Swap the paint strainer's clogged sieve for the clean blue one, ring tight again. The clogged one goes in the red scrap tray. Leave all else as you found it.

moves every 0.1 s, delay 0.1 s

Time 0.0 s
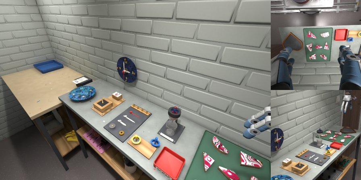C533 R583557289501600500423500564126t518426647i518574647m482574647r482426647e546471205

hold
R497501506500503500500t500504500i500496500m500496500r500504500
R492503516500507500500t500507500i500493500m500493500r500507500
R487506526500520500500t500510500i500490500m500490500r500510500
R483508533500537500500t500510500i500490500m500490500r500510500
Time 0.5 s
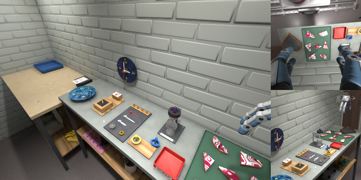C533 R580558295501600500433500574117t518433647i518566647m482566647r482433647e548470210

R482510535500548500500t500509500i500490500m500490500r500510500
R483510534500552500500t500507500i500489500m500489500r500511500
R484510532501554500500t500505500i500489500m500489500r500511500
R484510532501556500500t500505500i500489500m500489500r500511500
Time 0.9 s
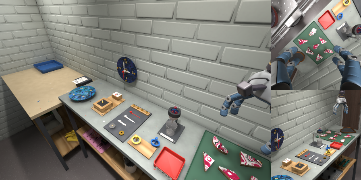C533 R573563309501600500500500600094t518443647i518554647m482554647r482446647e551471222

R484510532501557500500t500506500i500489500m500489500r500511500
R484512532500557500500t500507500i500489500m500489500r500511500
R484512532500557500500t500508500i500490500m500490500r500510500
R484513532501557500500t500509500i500496500m500496500r500504500
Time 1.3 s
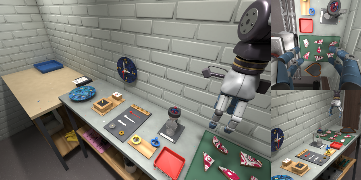C533 R566567323501600499574500567074t518451647i518541647m482541647r482459647e552473236

R484513531501556500500t500509500i500496500m500496500r500504500
R484513531501556500500t500509500
R484514532500557500500t500501500i500492499m500492499r500508499
R484514531500557500500t500508498i500482496m500482496r500518496
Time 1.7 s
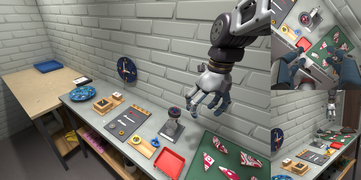C533 R558574338500600499598500480058t518460647i518535647m482535647r482465647e552477249

R485515531501557500500t500502500i500501500m500501500r500500499
R484515531501556500500t500502500i500505501m500505501r500495501
R484518532500555500500
R483520533500552500500
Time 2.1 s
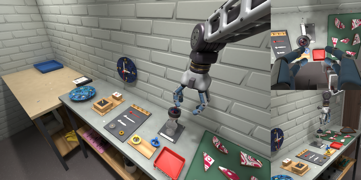C533 R552580350500600500561500420056t518463647i518535647m482535647r482465647e550483263

R485519530500541499500
R488516523500524500500
R492510515501510500500
R497504507501503500500
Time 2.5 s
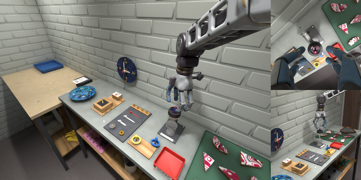C533 R547586361500600500524500403057t518463647i518536647m482536647r482464647e548489273

hold
hold
hold
R501506497
R502513495500501500500
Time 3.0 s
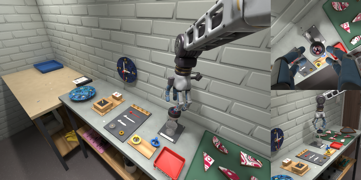C533 R547587361500600500524500403057t518463647i518536647m482536647r482464647e548490273

R502520495
R501522497
R500518499
R500512500
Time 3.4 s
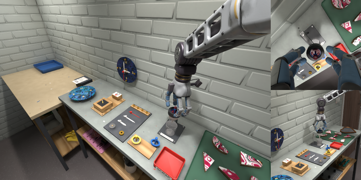C533 R548596359500600500523500403057t518463647i518536647m482536647r482464647e548491275

R500507500
hold
hold
hold
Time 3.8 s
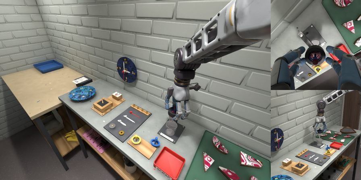C533 R548597359500600500523500403057t518463647i518536647m482536647r482464647e548491276

Rt500504500i500496500m500496500r500504500
Rt500507500i500493500m500493500r500507500
Rt500510500i500490500m500490500r500510500
Rt500503499i500495499m500495499r500505499
Rt500511497i500484496m500484496r500516496
Rt500520494i500473490m500473490r500529490
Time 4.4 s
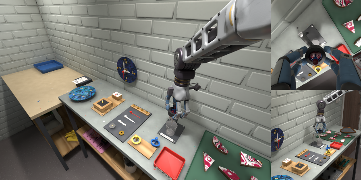C533 R548597359500600500523500403042t518470647i518528647m482529647r482470647e548491276

Rt500525491i500467486m500466486r500536485
hold
R500499499500497500500i500469487m500469487r500534486
R500499499500486500500t499521493i500470488r500533487
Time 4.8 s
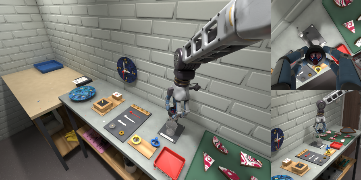C533 R548598359500600500523500403036t519473646i518526646m482526646r482472646e548491276

R500499500500472500500m500470488
R500499500500458500500i500471488
R500499499500449500500
R500499499500445500500
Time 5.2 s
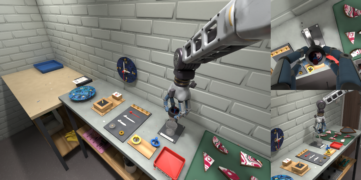C533 R548597359500600500572500430037t519473646i518526646m482526646r482472646e548491276

R500499499500444501500
R500499499500444501500t499520493i500471489m500471489r500532488
R500499499500444500500
R500499499500444500500
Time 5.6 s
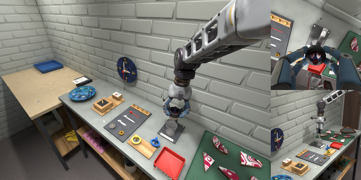C533 R548597360500600500600500505037t519473646i518526646m482526646r482472646e548491276

R500499498500444500500
R500499498500444500500
R500499498499444500500r500531488
R500499498499444501500i500471489
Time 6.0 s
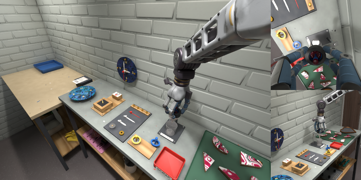C533 R548597360501600500564499577037t519473646i518526646m482527646r482473646e548491276

R500499498500444501500
R501499498500444500500i500472489m500471489r500530488
R501499498500444500500
R501499498499444500500
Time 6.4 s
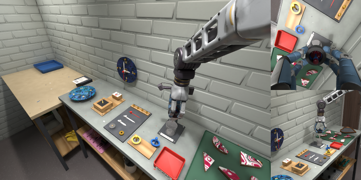C533 R547597360500600501498499600037t519473646i518526646m482527646r482473646e548491275

R501499499499444500500
R501499499499444500500t499518494m501472489r501529489
R501499499500444500500
R501499499500444500500
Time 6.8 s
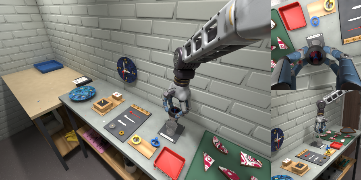C533 R547597359500600500425500566037t519474646i518527646m482527646r482473646e548491275

R501499499500444500500
R501499499499444500500
R501499499500444500500
R501499499500444500500
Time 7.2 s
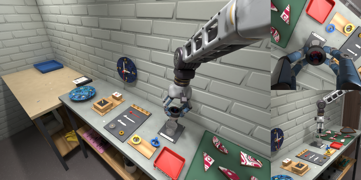C533 R547597359500600500400500490037t518474646i518526646m482527646r482473646e548491275

R501499499500444500500
R501499499500444500500
R501499499500446500500
R500499499500453500500
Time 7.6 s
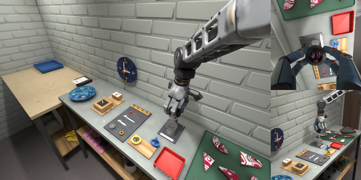C533 R548597359500600500439500421037t518473646i518526646m482527646r482473646e548491275

R500500499500464500500
R500500499500479500500
hold
hold
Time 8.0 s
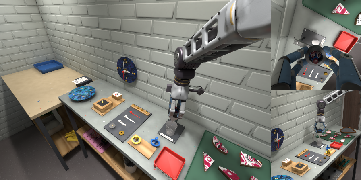C533 R548597359500600500479500402037t518473646i518526646m482527646r482472646e548491275

hold
Rt500510497i500485496m500485496r500516496
Rt500501500i500499500m500499500r500501500
Rt500499500i500501500m500501500r500499500
hold
Rt500500499i500501500m500501500
R501500500500503500500i500501500r500500499
R501500500500513500500t500497500i500504500m500504500r500497500
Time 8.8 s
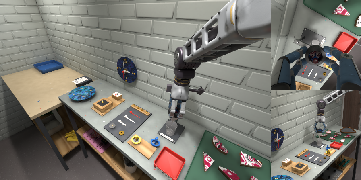C533 R548597359500600500478500403042t519470646i518528646m482529646r482470646e548491275

R500500500500526500500t500496500i500505500m500505500r500496500
R500500500500540500500t500497500i500503500
R500500500500549500500t500499500m500501500r500499500
R500500500500553500500i500501500m500501500
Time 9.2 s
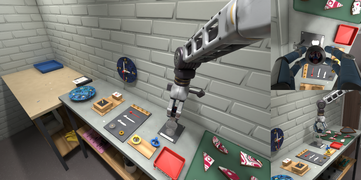C533 R548597359500600500438500421049t519467646i518532646m482533646r482466646e548491275

R500499500499553499500t500500501
R500499500499553499500i500502500
R500500500500554500500t500499500
R500500500500554500500t500499500
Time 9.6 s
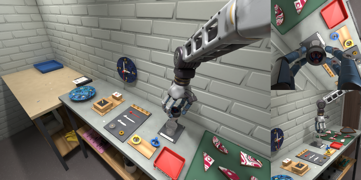C533 R548596359500600500401500488050t519467647i518533646m482534646r482466646e548491275

R500500500500554500500
R500500500500553500500
R500500500500553500500
R500500500500554500500
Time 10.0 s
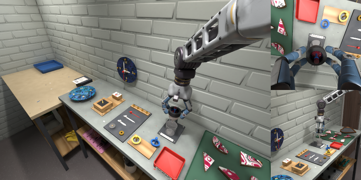C533 R548596359500600500428500569052t519466646i518534646m482534646r482466646e548491275

R500500500500554500500
R500500500499553500500
R500500500499553500500
R500500500500554499500
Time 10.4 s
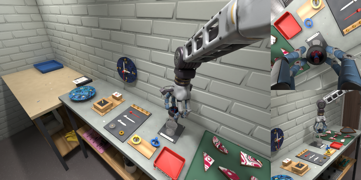C533 R548596359500600500488500599052t519466646i518534646m482534646r482466646e548491275

R500500500500553499500
R500500500500545500500
R500500500500535500500
R500500500500520500500
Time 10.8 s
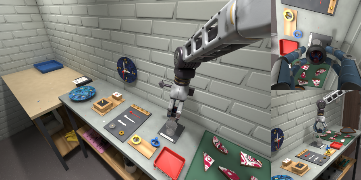C533 R548596359500600500555500583052t519466646i518534646m482534646r482466646e548491275

hold
hold
Rt500502500i500499500m500499500r500501500
Rt500505500i500496500m500495500r500505500
hold
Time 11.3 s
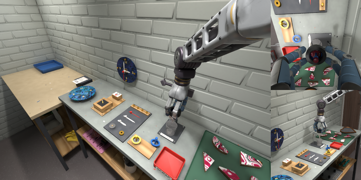C533 R548596359500600500565500576049t519468647i518533646m482533646r482467646e548491275

R500500500500497500500t500505500i500496500r500505500
R500499500500487500500t500505500i500496500m500496500r500505500
R500499500500474500500t499500500i500501500m500496500r500505500
R500500500500460500500t500501500i500499500m500499500r500501500
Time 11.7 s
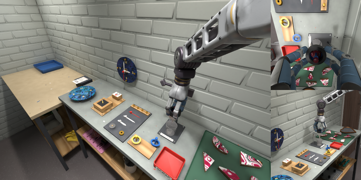C533 R548596359500600500549500587043t519471647i518531646m482529646r482472647e548491275

R500500500500451500500t500511497i500485496m500486496r500514496
R500500500500447500500t500521493i500471490m500473490r500526490
R500499500500446501500t500526490i500463486m500464485r500535485
R499499500500446501500t499524491i500466487m500466486r500532486
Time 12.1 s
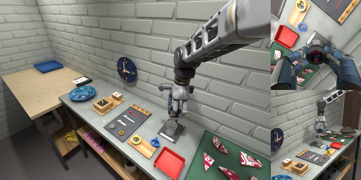C533 R548596359500600500486500599039t519474646i518529646m482527646r482475646e548491275

R499499499500447500500t499522491i500467487m500468487r500530487
R499499499500447500500t499521492i500469488m500470488r500529488
R499499499500446500500t499520493i500470489m500471489r500528489
R499499499500446501500i500471490r500527489
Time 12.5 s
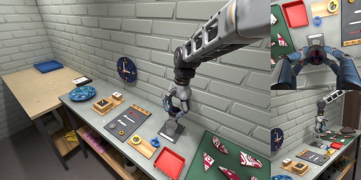C533 R548596360500600500414500552038t519474646i518528646m482527646r482475646e548491275

R499499498500446501500t499519493m500472490r500527490
R499499498500446500500
R499499498500446500500
R500499498500447500500
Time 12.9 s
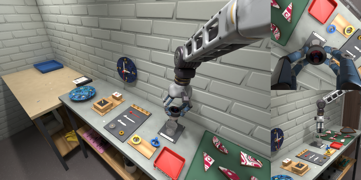C533 R548596360500600501401500485038t519474646i518528646m482527646r482475646e548491275

R500499498500447500500
R500499498499446500500
R500498498499447500500
R500498498500455500500
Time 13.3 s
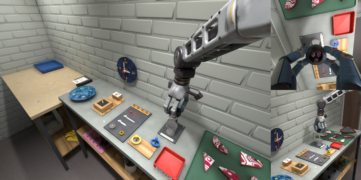C533 R547596360500600500448500414038t519474646i518528646m482527646r482474646e548491275

R501498498500465500500
R501498498500480500500
hold
hold
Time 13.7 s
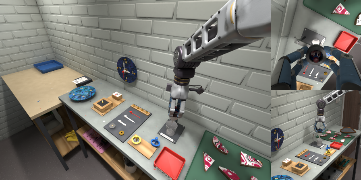C533 R547596360500600501479501402038t519473646i518528646m482526646r482474646e548491275

hold
R500500500500500500500
hold
hold
hold
R500500500500500500500
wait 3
R501499499t500514496i500480494m500480494r500520494
R501498498499501500500t500504499i500494499m500494499r500506499
Rt500499500i500501500m500501500r500500501
Rr500500499
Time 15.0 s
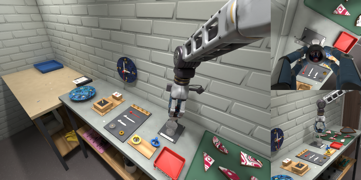C533 R547596359500600500479500402042t519471646i518529646m482528646r482472647e548491275

R501499499i500501500m500501500
R501499499500502500500t500500499i500501500m500501500r500500499
R501499499500513500500t500498500i500503500m500503500r500498500
R501499499500527500500t500496500i500505500m500506500r500495500
R500500500499540500500t499496500i500504500r500494500
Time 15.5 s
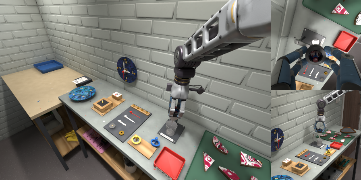C533 R547595359500600500466500406045t519469646i518531646m482530646r482470646e548491275

R500500500499549500500m500503500r500495500
R500501500500553500500r500498500
R500500500500554499500r500501500
R500500500500554499500r500501500
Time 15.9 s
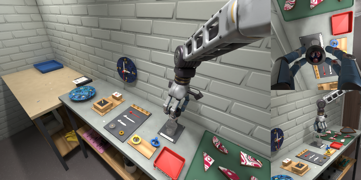C533 R548596359500600500413500451052t518466646i518534646m482534646r482465646e548491275

R500500500500554500500
R500500500500554500500
R500500500499554500500
R500500500500554500500
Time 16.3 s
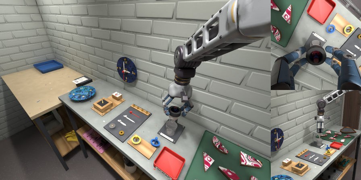C533 R548596359500600500404500528052t518466646i518534646m482534646r482466646e548491275

R500500500500554500500
R500500500500554500500
R500501500500554500500
R500500500500554500500
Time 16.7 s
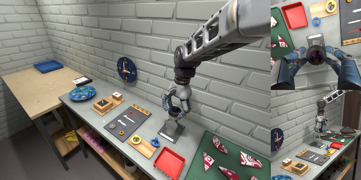C533 R548596359500600500462500592052t518466646i518534646m482534646r482466646e548491275

R500500500499554500500
R500500500499554500500
R500500500500553499500
R500500500500546499500
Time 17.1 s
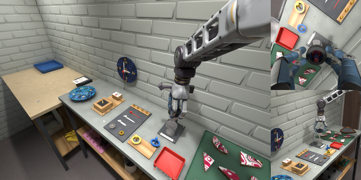C533 R547596359500600500530500595052t518466646i518534646m482534646r482466646e548491275

R500500500500535500500
R500500500500520500500
R500500500
hold
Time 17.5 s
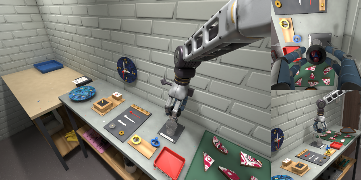C533 R547596359500600500567500574052t518466646i518534646m482534646r482466646e548491275

hold
Rt500501500i500499500m500499500r500501500
Rt500504500i500496500m500495500r500505500
Rt500508500r500508500
R500500500500498500500t500504500i500496500r500505500
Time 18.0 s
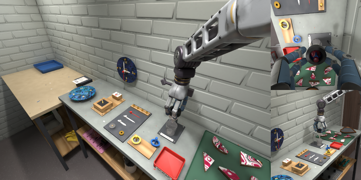C533 R548596359500600500566500575044t518471646i518531646m482530646r482471646e548491275

R500500500500487500500t500504500i500496500m500496500r500505500
R500500500500473500500t501500500i500500501m500499500r500501500
R500500500500460500500t500509498i500487497m500486497r500514497
R500499500500451501500t500519494i500473491m500473491r500527491
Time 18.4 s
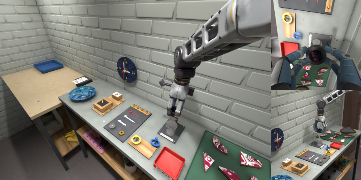C533 R548596359500600500536500593042t519472646i518530647m482528646r482473646e548491275

R500499500500447501500t500525491i500464485m500465485r500535485
R500499500500446500500i500466486
R499499500500445500500t499521492i500468487m500468487r500531487
R499499499500446501500t499520493i500470488m500470488r500529488
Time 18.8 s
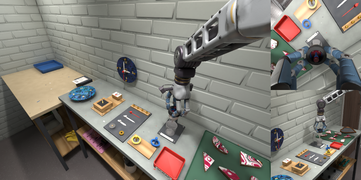C533 R548596359500600500459500591038t519474646i518528646m482527646r482475646e548491275

R499499499500446501500t499519493i500471489m500471489r500528489
R499499499500446500500r500527489
R499499499500446500500t499518494i500472490m500472490
R499499499500446501500
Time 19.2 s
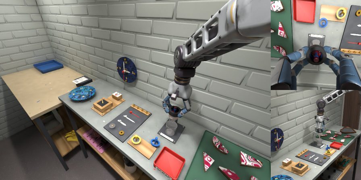C533 R548596360501600500407500535038t519474646i518528646m482527646r482475646e548491275

R499499498500446501500
R499499498500446500500
R499499498500446500500r500526490
R500499498500445501500
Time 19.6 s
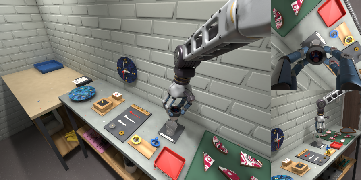C533 R548595360500600501414501449038t519474646i518528646m482527646r482474646e548491275

R500499498499445501500
R500499498499447500500i501473491
R500498498500455500500
R500497498500465501500
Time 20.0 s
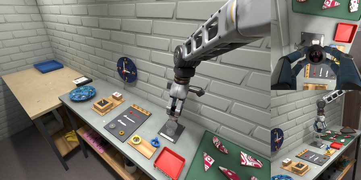C533 R547595360500600500468500405038t519474646i518528646m482527646r482474646e548491275

R500498499500480500500t499518494i501474491m501473490r501526490
R500499499
hold
Rt499512496i501482494m501482494r501518494
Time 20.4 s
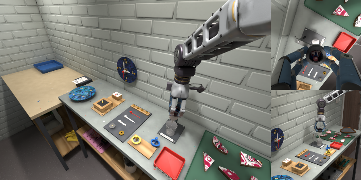C533 R547594359500600500479501402039t519473646i518528646m482527646r482474646e548490274

Ri501482495m501482495r501517495
R501499500i501482495m501482495r501518495
R501491500t500515495i501480493m501479493r501521493
R500482500t500518494i501476491m501475491r501525490
R497478501t500520493i501472490m501472489r501528489
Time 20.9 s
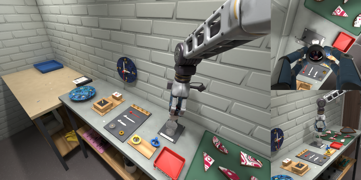C533 R548591359500600500479500402038t519473646i518528646m482527646r482474646e548489273

R492480501t499520493i501471489m501471489r501529488
R481485502499503500500i501471489m501471489r501529489
R471493505500507500500i501471489m501471489r501529489
R465510506500511500500
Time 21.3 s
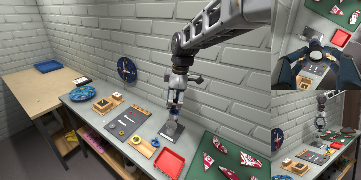C533 R538585361500600500472500404038t519473646i518528646m482526646r482474646e545489272

R464525505500514500500
R468538504500516500500
R473543504500516500500
R478547503500516501500i501472489m501472489r501528489
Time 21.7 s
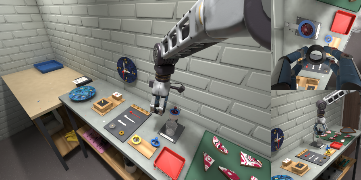C533 R527598362501600500453500412038t519473646i518528646m482526646r482474646e539495279

R481548502500516501500i501472489m501472489r501528489
R485547502500515500500i501472489m501472489r501528489
R487544502500513500500i501471489m501471489r501529489
R491534501501508500500i501471489m501471489r501529489
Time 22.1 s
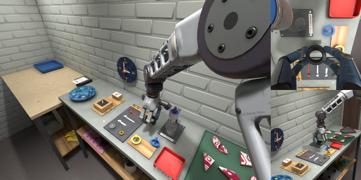C533 R520619363500600499435500424038t519473646i518527646m482526646r482474646e534503287

R495523500501504500500i501471489m501471489r501529489
R498511500i501471489m501471489r501529489
Ri501471489m501471489r501529489
R500500500i501472489m501471489r501529489
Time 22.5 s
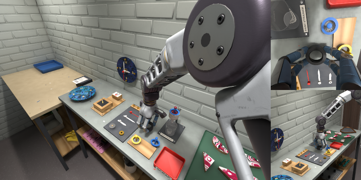C533 R518625364500600500433500426038t519473646i518527646m482526646r482474646e533506289

Ri501472489m501472489r501529489
R500501500i501472489m501472489r501529489
R500509501i502471489m502471489r502529489
R500517501500499500500i502471489m502471489r502529489
R501518500i502471489m502471489r502529489
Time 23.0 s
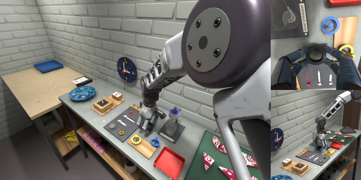C533 R515632360500600500434500425038t519473646i518527646m482526646r482474646e530510288

R500514500i502471489m502471489r502529489
R500508500i502472489m502472489r502529489
Ri502472489m502472489r502529489
Ri502471489m502471489r502529489
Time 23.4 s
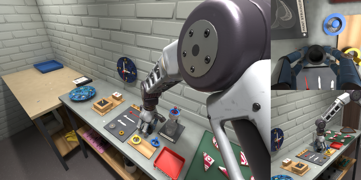C533 R518632364500600500433500426038t519474646i518528646m482526646r482474646e532509293

Rt499520493i502471489m502471489r502529489
Rt499515496i501478493m501478493r501522493
Rt500505498i500492498m500492498r500508498
Rt500499500i500500501m500500501r500500501
Ri500501500m500501500r500499500
hold
Rt500499500i500500499m500500499r500500499
Rt500497500i500502500m500502500r500498500
Rt500495500i500504500m500504500r500496500
R500499500i500504500m500504500r500496500
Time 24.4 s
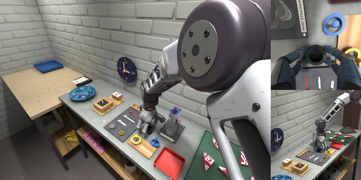C533 R518632364500600500433500426046t519469646i518531646m482530646r482471646e532509293

R500491500t500499500i500502500r500496500
R500481500r500496500
R501468500t500500501r500498500
R504460500t500499501r500499501
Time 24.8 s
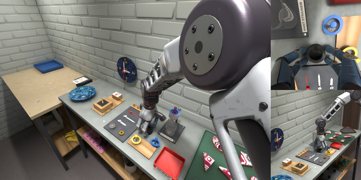C533 R518627364500600500433500426050t519468646i518534646m482533646r482467646e533506290

R508454500i500500501m500501501
R512453500
R517453500
R521456499
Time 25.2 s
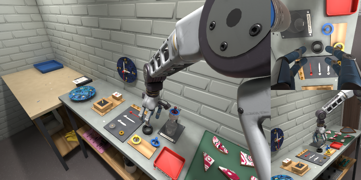C533 R523605364500600501433500426051t519467647i518534647m482534647r482466647e537497282

R526459499
R530461499
R533466499
R532473498
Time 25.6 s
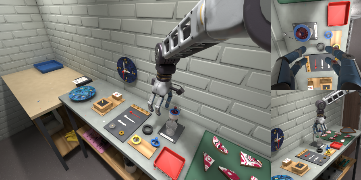C533 R536588363500600501433500426051t519467647i518534647m482534647r482466647e543491275

R527483499
R519491499
R510497500
hold
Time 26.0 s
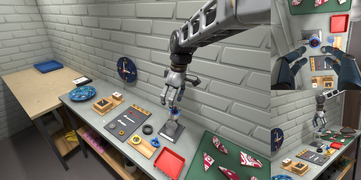C533 R544583362500600500433500426051t519467647i518534647m482534647r482466647e547490273

hold
hold
R500510500t500502500i500498500m500498500r500502500
R500519500t500505500i500495500m500495500r500505500
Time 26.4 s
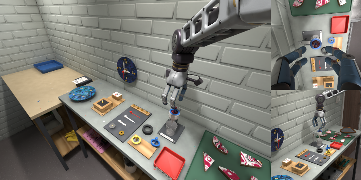C533 R544585362500600500433500426050t519467647i518533647m482534647r482467647e547490274

R500522501i500495500m500495500r500505500
R500516500t500505500i500494500m500494500r500505500
R500509500t500505500i500494500m500494500r500506500
R500503500t500505500i500494500m500494500r500506500
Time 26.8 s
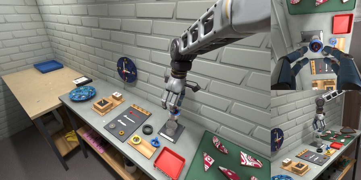C533 R544591363500600500433500426040t519472647i518528647m482529647r482472647e547492276

Rt500505500i500494500m500494500r500506500
Rt500505500i500494500m500494500r500506500
Rt499505500i500494500m500494500r500506500
Rt499505500i500494500m500494500r500506500
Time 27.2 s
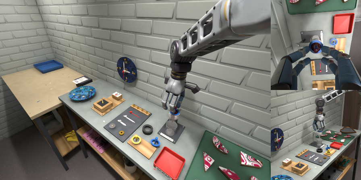C533 R544592363500600500433500426026t519479647i518521647m482522647r482479647e547492276

Rt500505500i500494500m500494500r500506500
Rt500505500i500494500m500494500r500506500
Rt500505500i500494500m500494500r500506500
Rt500505500i500494500m500494500r500506500
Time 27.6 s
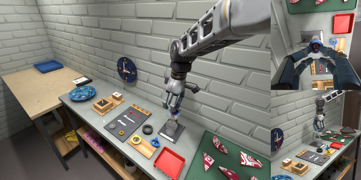C533 R544592363500600500433500426012t518486647i518514647m482514647r482486647e547492276

Rt500505500i500494500m500494500r500506500
Rt500501500i500499500m500494500r500506500
Ri500499499m500494500r500506500
Rt500506498i500490496m500494497r500506497
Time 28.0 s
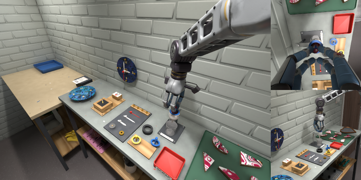C533 R544592363500600500433500426010t518487647i518513648m482508647r482493647e547492276

Rt500513494i500481491m500486492r500513492
Rt500518492i500473487m500479487r500521487
Rt500518491i500473486m500478487r500522487
Rm500479488r500521488
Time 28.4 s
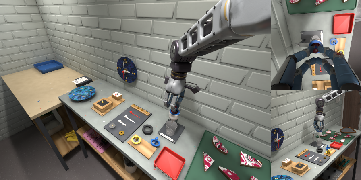C533 R544592363500600500433500426006t518489647i518511647m482505645r482495645e547492276

R500499500t500518491
R500491500
R499483499
R497481491
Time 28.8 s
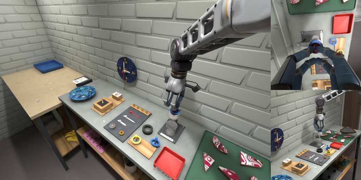C533 R544588362500600500433500426005t518489647i518510647m482505645r482495645e547491275

R495484481
R492494468
R490508459
R489521456
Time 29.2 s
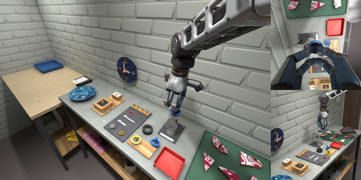C533 R540587348500600501433501426005t518489647i518510647m482505645r482495645e546484264

R489530457
R490536460
R491539463
R491540467
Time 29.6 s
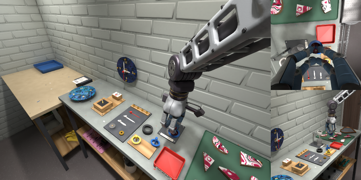C533 R536603331500600500433500426005t518489647i518510647m482505645r482495645e544481258

R492538471
R495531479
R497522487
R499511494
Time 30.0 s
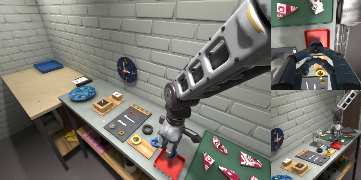C533 R534615323500600500433500425005t518489647i518510647m482505645r482495645e542482260

hold
R500500500
hold
R500501500
R500508500
R500516500
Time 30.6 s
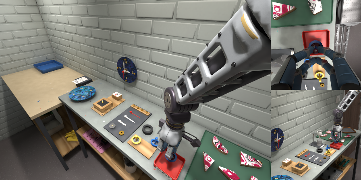C533 R534616323500600500433500426005t518489647i518510647m482505645r482495645e542483262

R500520500
R500520500
R500517500
R500511500
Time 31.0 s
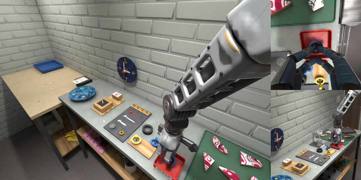C533 R534625323500600500433500426005t518489647i518510647m482505645r482495645e541486267

R500505500
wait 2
Rt500509496i500486495m500489495r500511495
Rt500500499i500499500m500499500r500501500
R500501500t500499500i500501500m500501500r500499500
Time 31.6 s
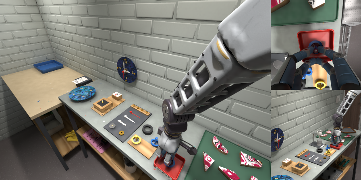C533 R534626323500600500433500426008t518487647i518511647m482506646r482494646e541487268

hold
Rt500499500i500501499m500500499r500500499
Rm500501500r500499500
Rt500495500i500505500m500505500r500495500
R500498500t500492500i500508500m500511501r500489501
R500491500i500508500m500512501r500488501
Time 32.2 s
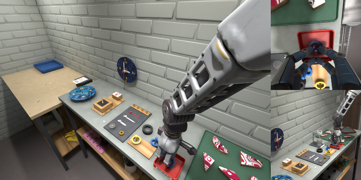C533 R534626323500600500433500426015t518484647i518515647m482509646r482490646e541487268

R500482500500503500500t500496500
R499473503500514500500t500499500i500502500m500505500
R498468508500526500500r500498500
R497470516500537500500
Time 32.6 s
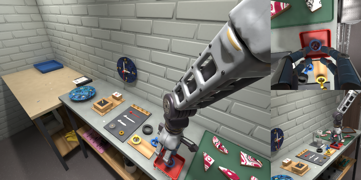C533 R534617324500600500424500435026t518479647i518521647m482520647r482480647e542483262

R495477525499544500500m500501500r500499500
R494489532499547500500
R493500535500547500500
R493508534500545499500
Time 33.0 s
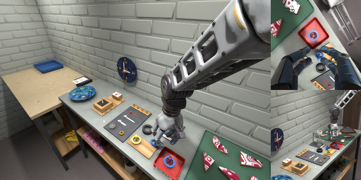C533 R531610337500600500400500503026t518478647i518521647m482521647r482479647e541486266

R494512530500540500500
R495514523500528500500
R497512516501516500500
R498507508
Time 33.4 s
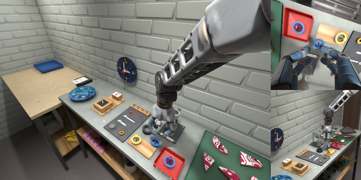C533 R529615347500600500410500544026t518478647i518521647m482521647r482479647e539492276

hold
R500500500500500500500
hold
hold
R500506500t500502500i500498500m500498500r500502500
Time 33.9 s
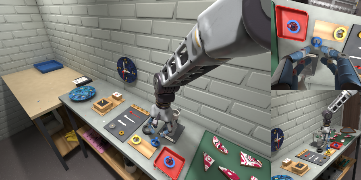C533 R529615348500600500411500546026t518478647i518521647m482521647r482479647e539492276

R499513501t500503499i500495499m500496499r500504499
R499519501t500507498i500490497m500490497r500510497
R500520500t500501500i500498500m500499500r500502500
R500517500i500502501m500502501r500498501
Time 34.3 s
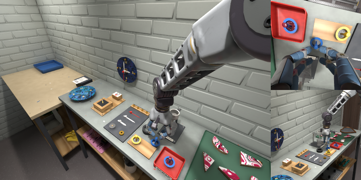C533 R529622348500600500411500545015t518483646i518514645m482515645r482486645e539496280

R500512500
hold
hold
Ri500501500
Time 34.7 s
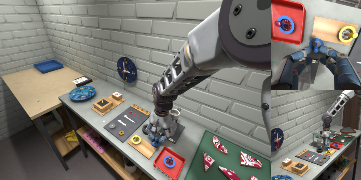C533 R529625348500600500411500545021t518481647i518519647m482519646r482481647e538497282

hold
Rt500502500i500498500m500499500r500502500
Rt500505500i500495500m500495500r500505500
hold
Rt500505500i500494500m500495500r500505500
Rt500505500i500494500m500495500r500505500
Rt500505500i500494500m500495500r500505500
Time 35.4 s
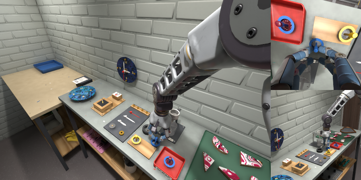C533 R529625348500600500411500545010t518487647i518513647m482514647r482486647e538497282

Rt500499500i500499499m500495500r500505500
R500501500t500499500m500495500r500505500
Rm500495500r500505500
Rt500502499i500498499m500499499r500501499
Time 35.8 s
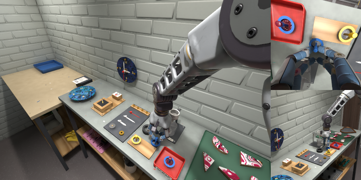C533 R529625348500600500411500545010t518486647i518513647m482508647r482493647e538497282

Rt500509496i500489496m500491495r500509495
Rt500515493i500480491m500483490r500517490
Rt500518491i500474487m500478487r500523487
R500498500t500517492m500479488
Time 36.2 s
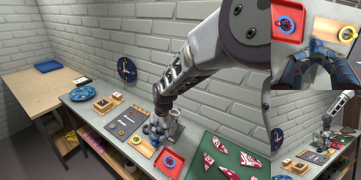C533 R529626348500600500411500545006t518489646i518511646m482506645r482495645e538497282

R500489500i500476488
R500477500r500521489
R501462501503500499500
R503452502505500497500
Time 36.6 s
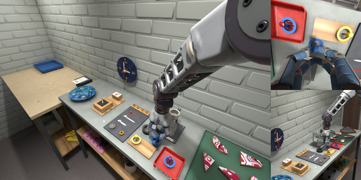C533 R529616349501600502411500545006t518489646i518511646m482506645r482495645e539493276

R507447504507499496500
R511447508508500496500
R517449512509500496500
R523454516509500495500
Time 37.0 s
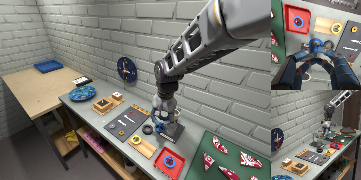C533 R533596351506599512411500545006t518489646i518511646m482506645r482495645e541484263

R530464520508500495500
R533475523507500496500
R529491521505500498500
R520502515
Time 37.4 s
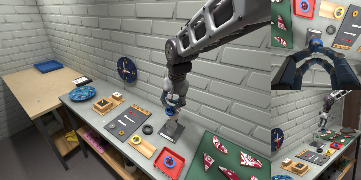C533 R545583360511597523411500545006t518489646i518511646m482506645r482495645e545482261

R511505507501500499500
hold
hold
hold
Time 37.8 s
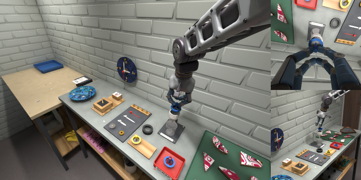C533 R550584363512596524411500545006t518489646i518511646m482506645r482495645e546483262

R499504502498500500500
R499508504496500500500
R499511505495501500500
R500511502496501500500
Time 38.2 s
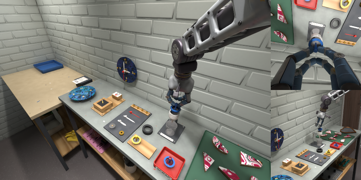C533 R549586363512597520411502545006t518489646i518511646m482506645r482495645e546485266

R500511501
R500510500
R500509500
R500506500
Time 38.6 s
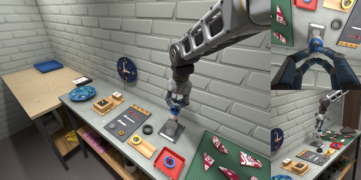C533 R549590364512598518411503546006t518489646i518511646m482506645r482495645e546487269

R500503500
hold
hold
R500500500
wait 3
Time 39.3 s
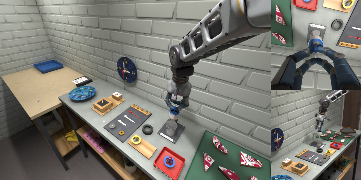C533 R549591364512598518411503546007t518488646i518511646m482506645r482495645e546487269

R500500500
hold
Rm500480488
Rm500481488r500520489
Rt500511495i500483492m500487493r500513492
R500502500t500503499i500495498m500498498r500502498
R500503501t500499500i500501500m500503500r500497500
Rm500503500r500497500
Rt500499500i500501500m500503501r500497501
Ri500501500
Rt500497500i500503500m500503501r500497501
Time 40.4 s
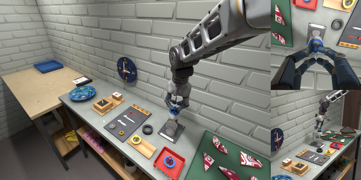C533 R549592364512598518411503546010t518486646i518513646m482510645r482492645e546487269

Rt500492500i500507500m500509501r500491501
R500498500t500489500i500510500m500513501r500486501
R500489500t500488500i500512500m500515501r500484500
R497480500t500489500i500512500m500514500r500485500
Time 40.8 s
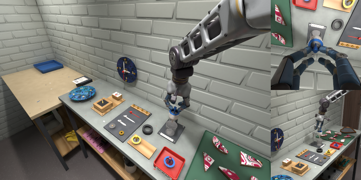C533 R549590364512598518411503546030t518476646i518522646m482521646r482480646e546487269

R487478500499500500500t500489500i500512500m500513500r500486500
R474484500498500501500t500492500i500510500m500510500r500490500
R461497500496500502500i500506500
R454512499495500504500t500499500
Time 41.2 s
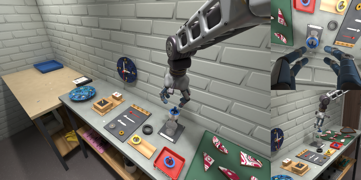C533 R539584364511598515411503546053t518465646i518534646m482534646r482466646e542486268

R456528500494500504500
R463537500494500504500
R471546500494500504500
R479549500495500505500
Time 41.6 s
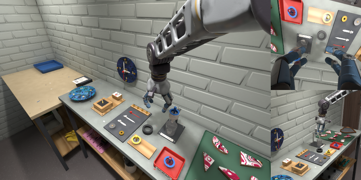C533 R524596364506600507411502545053t518465646i518535646m482535646r482466646e536494277

R487550500495500504500
R492547500496500503500
R496537500498500502500
R499525500499500502500
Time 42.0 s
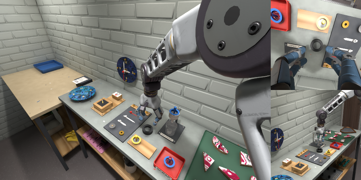C533 R518616364501600501411501545053t518465646i518535646m482535646r482465646e533503287

R500512500
hold
hold
hold
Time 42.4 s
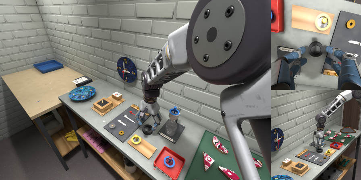C533 R518621364500600500411500545053t518465646i518535646m482535646r482465646e533504288

R500501500
R500506499
R501513499
R501518499
R500520499
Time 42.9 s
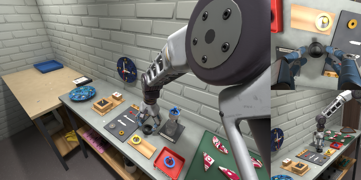C533 R518626363500600500411500545053t518465646i518535646m482535646r482465646e533506290

R500517499
R500512500
R500506500
R500502500
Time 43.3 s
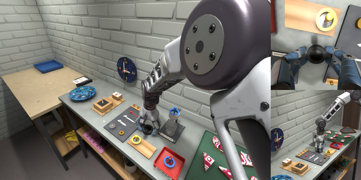C533 R518631363500600500411500545053t518465646i518535646m482535646r482465646e533508292

hold
hold
R500500500500499500500t500503500i500497500m500497500r500503500
Rt500507500i500493500m500493500r500507500
Rt500510500i500490500m500490500r500510500
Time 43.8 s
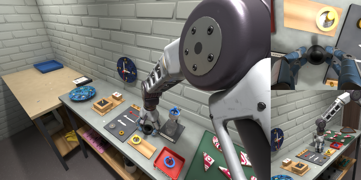C533 R518631363500600500410500545048t518468647i518532646m482532647r482468646e533508292

Rt500506499i500491499m500491499r500509499
Rt500513496i500480494m500479494r500521494
Rt500522492i500468487m500467487r500532487
Rt500523491i500467486m500466486r500534486
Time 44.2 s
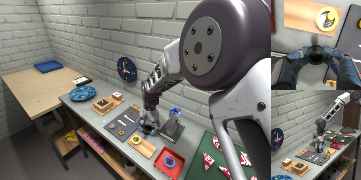C533 R518631363500600500410500545037t519473646i518526646m482527646r482473646e533508292

Rt500522492m500468487
R500498501t500521492i500470488m500469487r500531487
R500489500500499500500m500469488r500531488
R500478500500496500500t499520493i500471489m500470488
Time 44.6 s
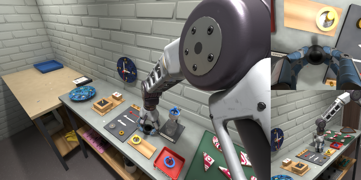C533 R518628363500600500410500543036t519474645i518526646m482527646r482473646e533508291

R502464500500483500500
R504454500500467500500
R508448499500456500500
R512449498500450500500
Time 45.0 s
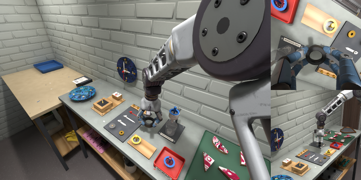C533 R520611363500600500400500504037t519474646i518526646m482527646r482473646e535499284

R517451498500448500500
R521453497500447500500
R528457497500447500500
R534462496500448500500
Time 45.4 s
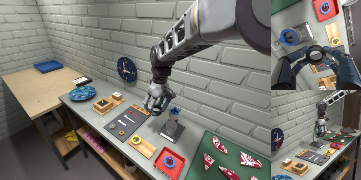C533 R529591362500600501426500433037t519474646i518526646m482527646r482473646e540492275

R540472495499452500500
R541483494500458500500
R532499496500473500500
R520510497500487500500
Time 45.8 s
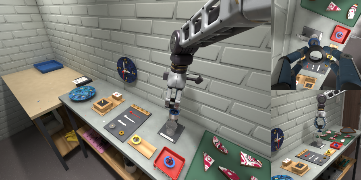C533 R546584359500600500477500403037t519474646i518526646m482527646r482473646e547488271

R508519499
R503519499500499499500
R500513500
hold
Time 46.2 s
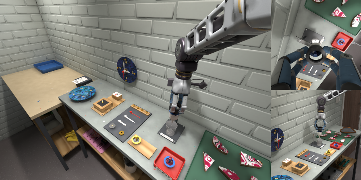C533 R548591359500600500479500402037t519474646i518526646m482527646r482473646e548489273

hold
hold
R500506502
R500511503
R500512502
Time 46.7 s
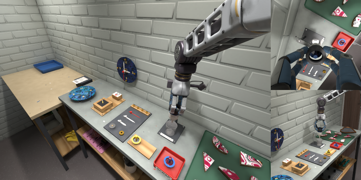C533 R545596357500600500480500402037t519474646i518526646m482527646r482473646e546493271

R500509500500502500500
R500506500500514500500
R500502500500528500500
R500502500500541500500i501471489m501470488r501530489
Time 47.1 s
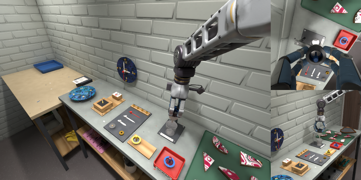C533 R545598356500600500454500411037t519474646i518527646m482527646r482473646e546494272

R500502500500551500500
R500502500500556500500
R500502500500557500500
R500502500499557500500
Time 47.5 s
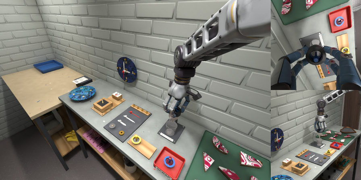C533 R547595360500600501407500462037t519474646i518527646m482527646r482473646e548491275

R500502500499557500500
R500502500500557500500t499519493i501471489m501470488r501530488
R500502500500556500500
R500502500500556500500
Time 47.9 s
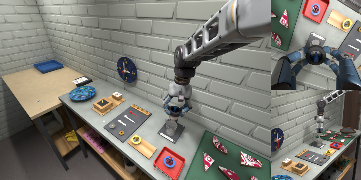C533 R547595360500600501409500542037t519474646i518527646m482527646r482473646e548491275

R500502500499557500500t499520493i501470489m501470488r501530488
R500502500499557500500i501470488m501469487r501530488
R500502500500557500500i501470488m501469487r501531488
R500502499500557499500i501470488m501469488r501531488
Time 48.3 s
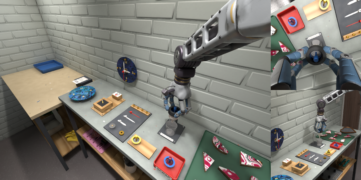C533 R547596360500600501479499598037t519474646i518526646m482527646r482473646e548491275

R500502499499557500500i501470488m501470488r501531488
R500502499499556500500i501470488m501469487r501531487
R500502499500556500500i501470489m501469488r501530488
R500502499500557500500i501470489m501469488r501530488
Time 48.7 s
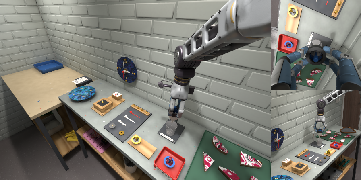C533 R547596360500600501557499582037t519474646i518527646m482527646r482473646e548491275

R500502499499557500500i501470488m501469488r501530488
R500502499499557500500i501470488m501469488r501530488
R500502499499557499500i501470489m501470488r501530488
R500502499500557500500i501470489m501470488r501530488
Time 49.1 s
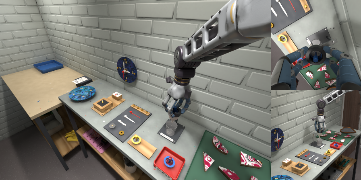C533 R547596360500600500599500513037t519474646i518526646m482527646r482473646e548491275

R500502498500556500500i501470489m501470488r501530488
R500502498499556500500i501470489m501469488r501530488
R500502498499557500500i501470488m501470487r501531487
R500502498499557500500i501470488m501469487r501531487
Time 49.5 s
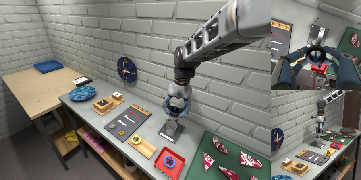C533 R548596360500600501583500445037t519474646i518526646m482527646r482473646e548491275

R500502498499555500500i502470488m502470487r502531487
R500502498499548500500i502470488m502469487r502531487
R500502498499537500500i502470488m502469487r502531487
R500502498499521500500i502470488m502469487r502531487
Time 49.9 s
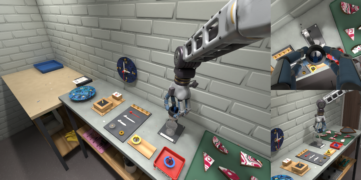C533 R548596360500600500530501405037t519473646i518526645m482526646r482473646e548491275

R500502498500508500500i502470488m502469487r502531487
Ri502470488m502469487r502532487
Ri502470488m502469487r502532487
R500500500500500500500t499521493i502470488m502469487r502532487
Ri502470488m502469487r502532487
Ri502470488m502469487r502532487
Ri502470488m502469487r502532487
Rt499518494i502474491m502473490r502528490
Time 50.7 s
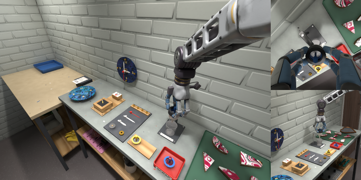C533 R548596359500600501523501403038t519472646i518526646m482527646r482472646e548491275

R500501499t500508498i501489497m501488497r501512497
R500502499499500500500t500499500i500500501m500500501r500500501
Ri500501500m500501500r500499500
R500502499
Rt499500500i500501500m500501500
Rt500499500i500502500m500502500r500499500
R500502499499489500500t500496500i500504500m500504500r500497500
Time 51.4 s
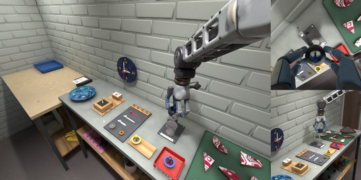C533 R548596359500600501523501403042t519470646i518529646m482529646r482470646e548491275

R500502499500474500500i500504500
R500500500500460500500t500497500i500502500
R500499500500449500500t500499500
R500500500500444500500t500501500
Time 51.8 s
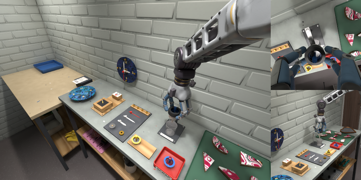C533 R548597359500600500577500436049t519467646i518532646m482532646r482467646e548491275

R500500500500442501500t500500501i500501500m500501500r500499500
R500500500500442501500i500502500
R500500500500442500500m500501500
R500499500500442500500i500502501
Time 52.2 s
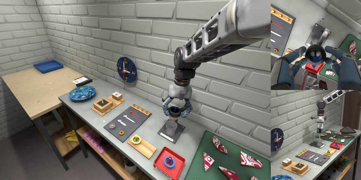C533 R547597359500600500599500516050t519467647i518533646m482533646r482467646e548491275

R500499500500442501500i500501501m500501501
R500500500500442501500
R500500500501442500500
R500500500500442500500
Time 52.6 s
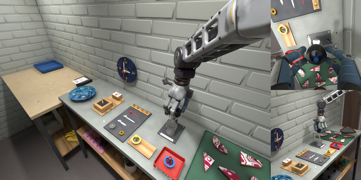C533 R547596359500600500553500585051t519467647i518534647m482534647r482467646e548491275

R500500500500442500500
R500500501500442501500
R500499500500443501500
R500500500500443500500
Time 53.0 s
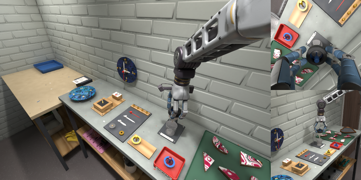C533 R548596359500600500471500596051t519467647i518534647m482534647r482467646e548491275

R500500500500443500500
R500500500500449500500
R500500500500459500500
R500500500500475500500
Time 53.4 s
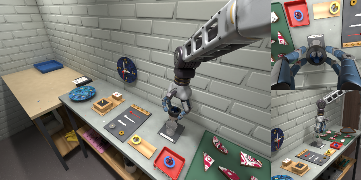C533 R547596359500600500420500560051t519467647i518534647m482534647r482467646e548491275

R500500500
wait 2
Rt500501500i500499500m500498500r500500501
Rt500505500i500495500m500495500r500504501
Rt500505500m500494500r500505500
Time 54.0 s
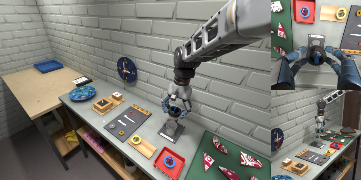C533 R547596359500600500416500554051t519467647i518534647m482533647r482466647e548491275

R500500500500502500500t500506500i500495500m500494500r500505500
R500500500500514500500t500505500i500495500m500499500r500506500
R500500500500529500500t500501499i500498499m500497499r500502499
R500500500500543500500t500509497i500486496m500484495r500514496
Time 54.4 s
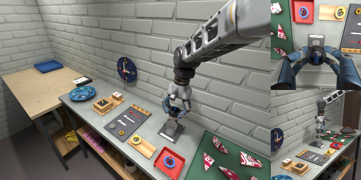C533 R547596359500600500424500565040t519473647i518529647m482531647r482471647e548491275

R500500500500552500500t500516494i500477492m500474491r500523492
R501500500500557500500t500517495i500475492m500473491r500525492
R501500499500558500500t499518494i500473491m500471490r500527491
R501500499500558500500t499519493i500471489m500468488r500529489
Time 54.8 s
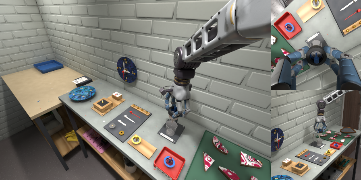C533 R547597359500600500490500600036t519475646i518527646m482529646r482473646e548491275

R501499499500558499500i500470489
R501499499499558499500t499518494i500472490m500470489r500527490
R501500499499558500500t499517494i500473490m500471490r500526490
R501500499500558500500
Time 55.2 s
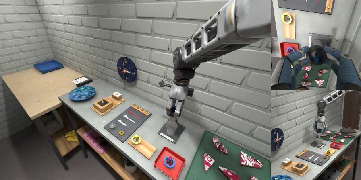C533 R547597359500600500568500573036t519475646i518527646m482529646r482474646e548491275

R501500498500558499500i500474491m500472490r500525491
R501500498499558499500
R501500498499558500500
R501500497500558500500
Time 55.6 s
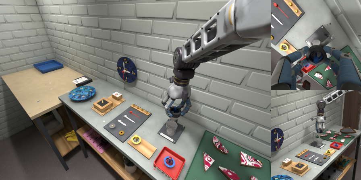C533 R547597360500600500599500486036t519475646i518527646m482528646r482473646e548491276

R501500497500558500500
R501500497499558500500
R500500497499557500500
R500500497499549499500
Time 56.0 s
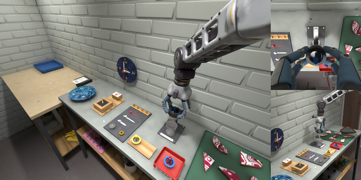C533 R548597360500600501555501417036t519474646i518526646m482528646r482473646e548491275

R500500498499538500500
R499499498499521500500m500473491r500528490
hold
R499499498499501500500
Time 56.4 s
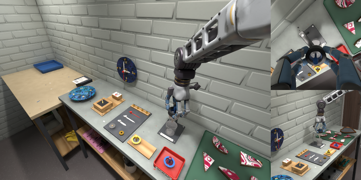C533 R548597360500600501523500403036t519474646i518526646m482527646r482472646e548491275

hold
R500500500500500500500
hold
hold
hold
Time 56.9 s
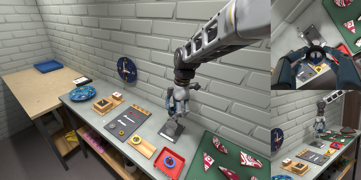C533 R548597360500600501522501403036t519474646i518526646m482528646r482472646e548491276

R499500499t499516495i500478493m500477492r500523492
R499499498t500507499i500491498m500490498r500510498
R499499498499499500500t500499500i500500501m500500501r500500501
Ri500501500m500501500r500499500
Rm500501500
R499500499500498500500t500500499i500501499m500501499
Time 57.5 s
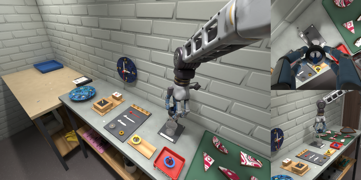C533 R548597359500600500523500403040t519471646i518528647m482529647r482469647e548491275

R499500499500486500500t500499499i500502499m500503499r500500499
R499500499500471500500t499495500i500506500m500505500r500496500
R500500499500457500500t499495500i500506500
R500500500500447501500t499495500
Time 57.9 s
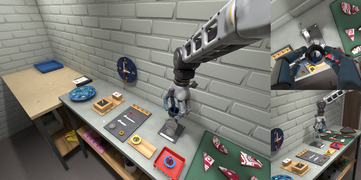C533 R547597359500600500558500418049t519467646i518532646m482533647r482467646e548491275

R500500500500443501500t499498500i500502500r500499500
R500500500500442500500t500500501
R500500500500442500500
R500500501500442500500
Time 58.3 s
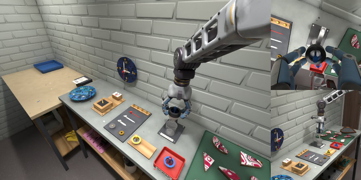C533 R547597359500600500600500499052t518466647i518534646m482534647r482466647e548491275

R500500500500442501500
R500500500500441501500
R501500500500442500500
R500500500500442500500
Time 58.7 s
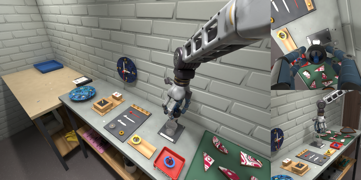C533 R548597359500600500574500568052t519466647i518534646m482534647r482466647e548491275

R500500500500442501500
R500500500500442501500
R500500500500442500500
R500500500500442500500
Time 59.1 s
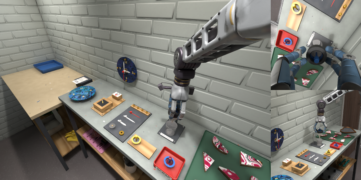C533 R547597359500600500487500599052t519466647i518534646m482534647r482466647e548491275

R500500500500442501500
R500499500500443501500
R500499500500451500500
R500500500500462500500
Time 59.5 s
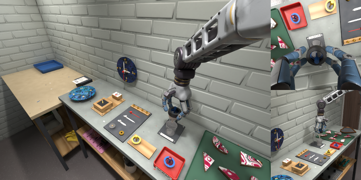C533 R547597359500600500426500568052t519466647i518534646m482534647r482466647e548491275

R500501500500479500500
R500500500500492500500
hold
hold
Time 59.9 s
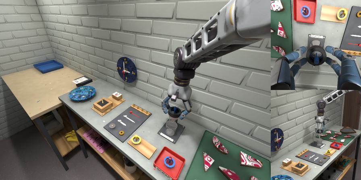C533 R547597359500600500414500552052t519466647i518534646m482534647r482466647e548491275

R500500500500501500500t500502500i500499501m500498500r500502500
Rt500506500i500495501m500495500r500505500
Rt500509500i500492501m500491500r500509500
R500500500500502500500t500506500i500490500m500495500r500506500
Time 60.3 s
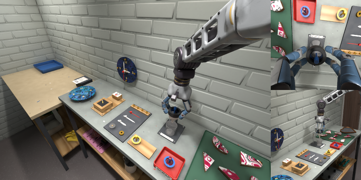C533 R547597359500600500415500552043t519471647i518530647m482531647r482470647e548491275

R500500500500513500500t500506500i500494500m500500499r500501500
R500500500500526500500t500506498i500493498m500492498r500507498
R500501500500540500500t500515495i500480493m500478493r500521494
R500501500500549500500t500519493i500474490m500471491r500527491
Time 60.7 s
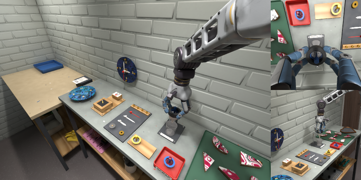C533 R547597359500600500438500579037t519474647i518527647m482529646r482472646e548491275

R500500500500552500500t500519493i500473490m500471490r500527491
R501500500500553499500t499521492i500470488m500468488r500529489
R501500499500554499500t499522491i500467486m500466486r500532487
R501500499500554500500t499523491i500466486m500465486r500533487
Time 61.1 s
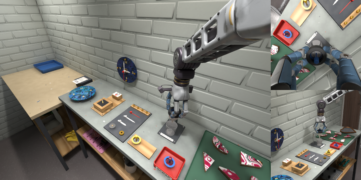C533 R547597359500600500521500598035t519475646i518527646m482529646r482474646e548491275

R501499499500553500500
R501499499500553500500r500532487
R501500499499554500500
R501499499499554500500
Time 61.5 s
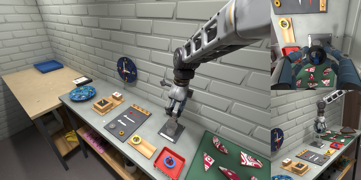C533 R547597360500600500584500554035t519475646i518527646m482528646r482474646e548491275

R501499498500553500500
R501499498500552499500
R501499498499545500500
R501499497499536500500t499522491i500467486m500466486r500531487
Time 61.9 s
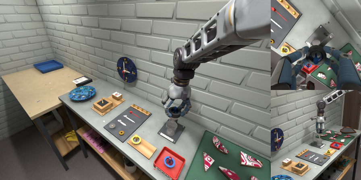C533 R547597360500600500600500494035t519475646i518527646m482528646r482474646e548491276

R501499497500526500500
R500499497500520500500
R500499497499517500500
R500499497499516500500
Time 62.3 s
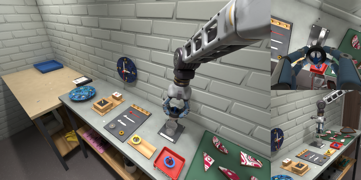C533 R547597360500600501592500462035t519475646i518526646m482528646r482473646e548491276

R500499497499516500500
R500499497500516500500t499523491r500533486
R500499497500516500500
R500499497499516500500
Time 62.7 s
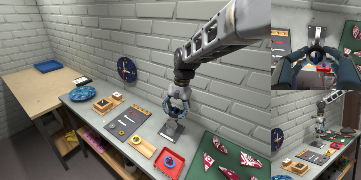C533 R547597360500600501580501440035t519475646i518526646m482528646r482473646e548491275

R500500500500496500500
hold
hold
hold
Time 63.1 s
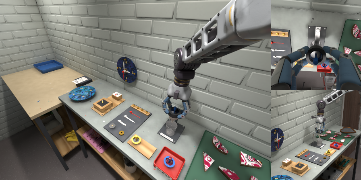C533 R547597360500600501583501444035t519475646i518526646m482528646r482473646e548491276

hold
Rt499514495i500479493m500478493r500521493
Rt500502499i500496499m500496499r500504499
Rt500499500i500501500m500501500r500500501
Rr500500501
Rt500499500r500501500
R500500500500499500500i500500499m500501500r500500499
Rt500496500i500503500m500503500r500497499
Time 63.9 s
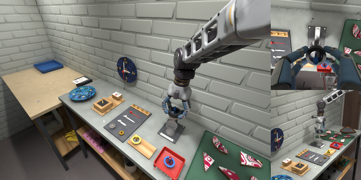C533 R547597360500600501583501445040t520473646i518529646m482530646r482471647e548491276

R500498500t499491500i500508500m500508500r500492499
R500489500t499487500i500513500m500512500r500488500
R500478499t499488500i500512500m500512500r500488500
R500465495t499489500i500511500m500512500r500489500
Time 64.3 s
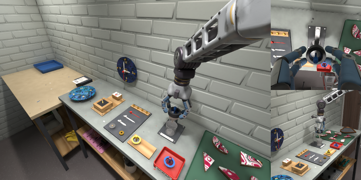C533 R548594360500600501584501445059t519462646i518538646m482538646r482462646e548490274

R500456490t500490500i500510500m500511500r500489500
R500454481t500489500i500511500m500511500r500489500
R500460475t500489500i500512500m500512500r500488500
R500471476t500491500i500510500
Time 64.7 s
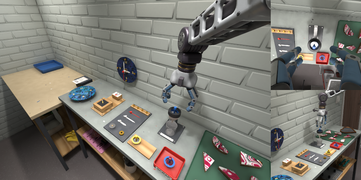C533 R548577354500600501584501445085t519449646i518550647m482552647r482449646e548483262

R501482482i500506500m500504500
R501492490m500501500
R500497496
hold
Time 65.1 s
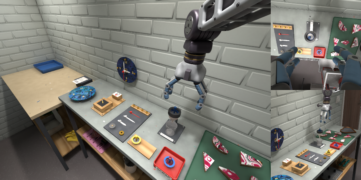C533 R548570347500600501584501445099t518442646i518558647m482558647r482443646e548480256

hold
hold
hold
hold
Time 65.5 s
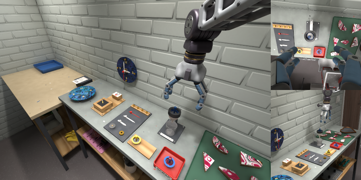C533 R548570347500600501584501445099t518442646i518558647m482558647r482442646e548480256

hold
hold
hold
hold
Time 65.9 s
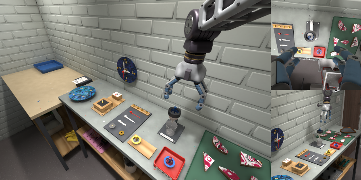C533 R548570347500600501584501445099t518442646i518558647m482558647r482442646e548480256

done
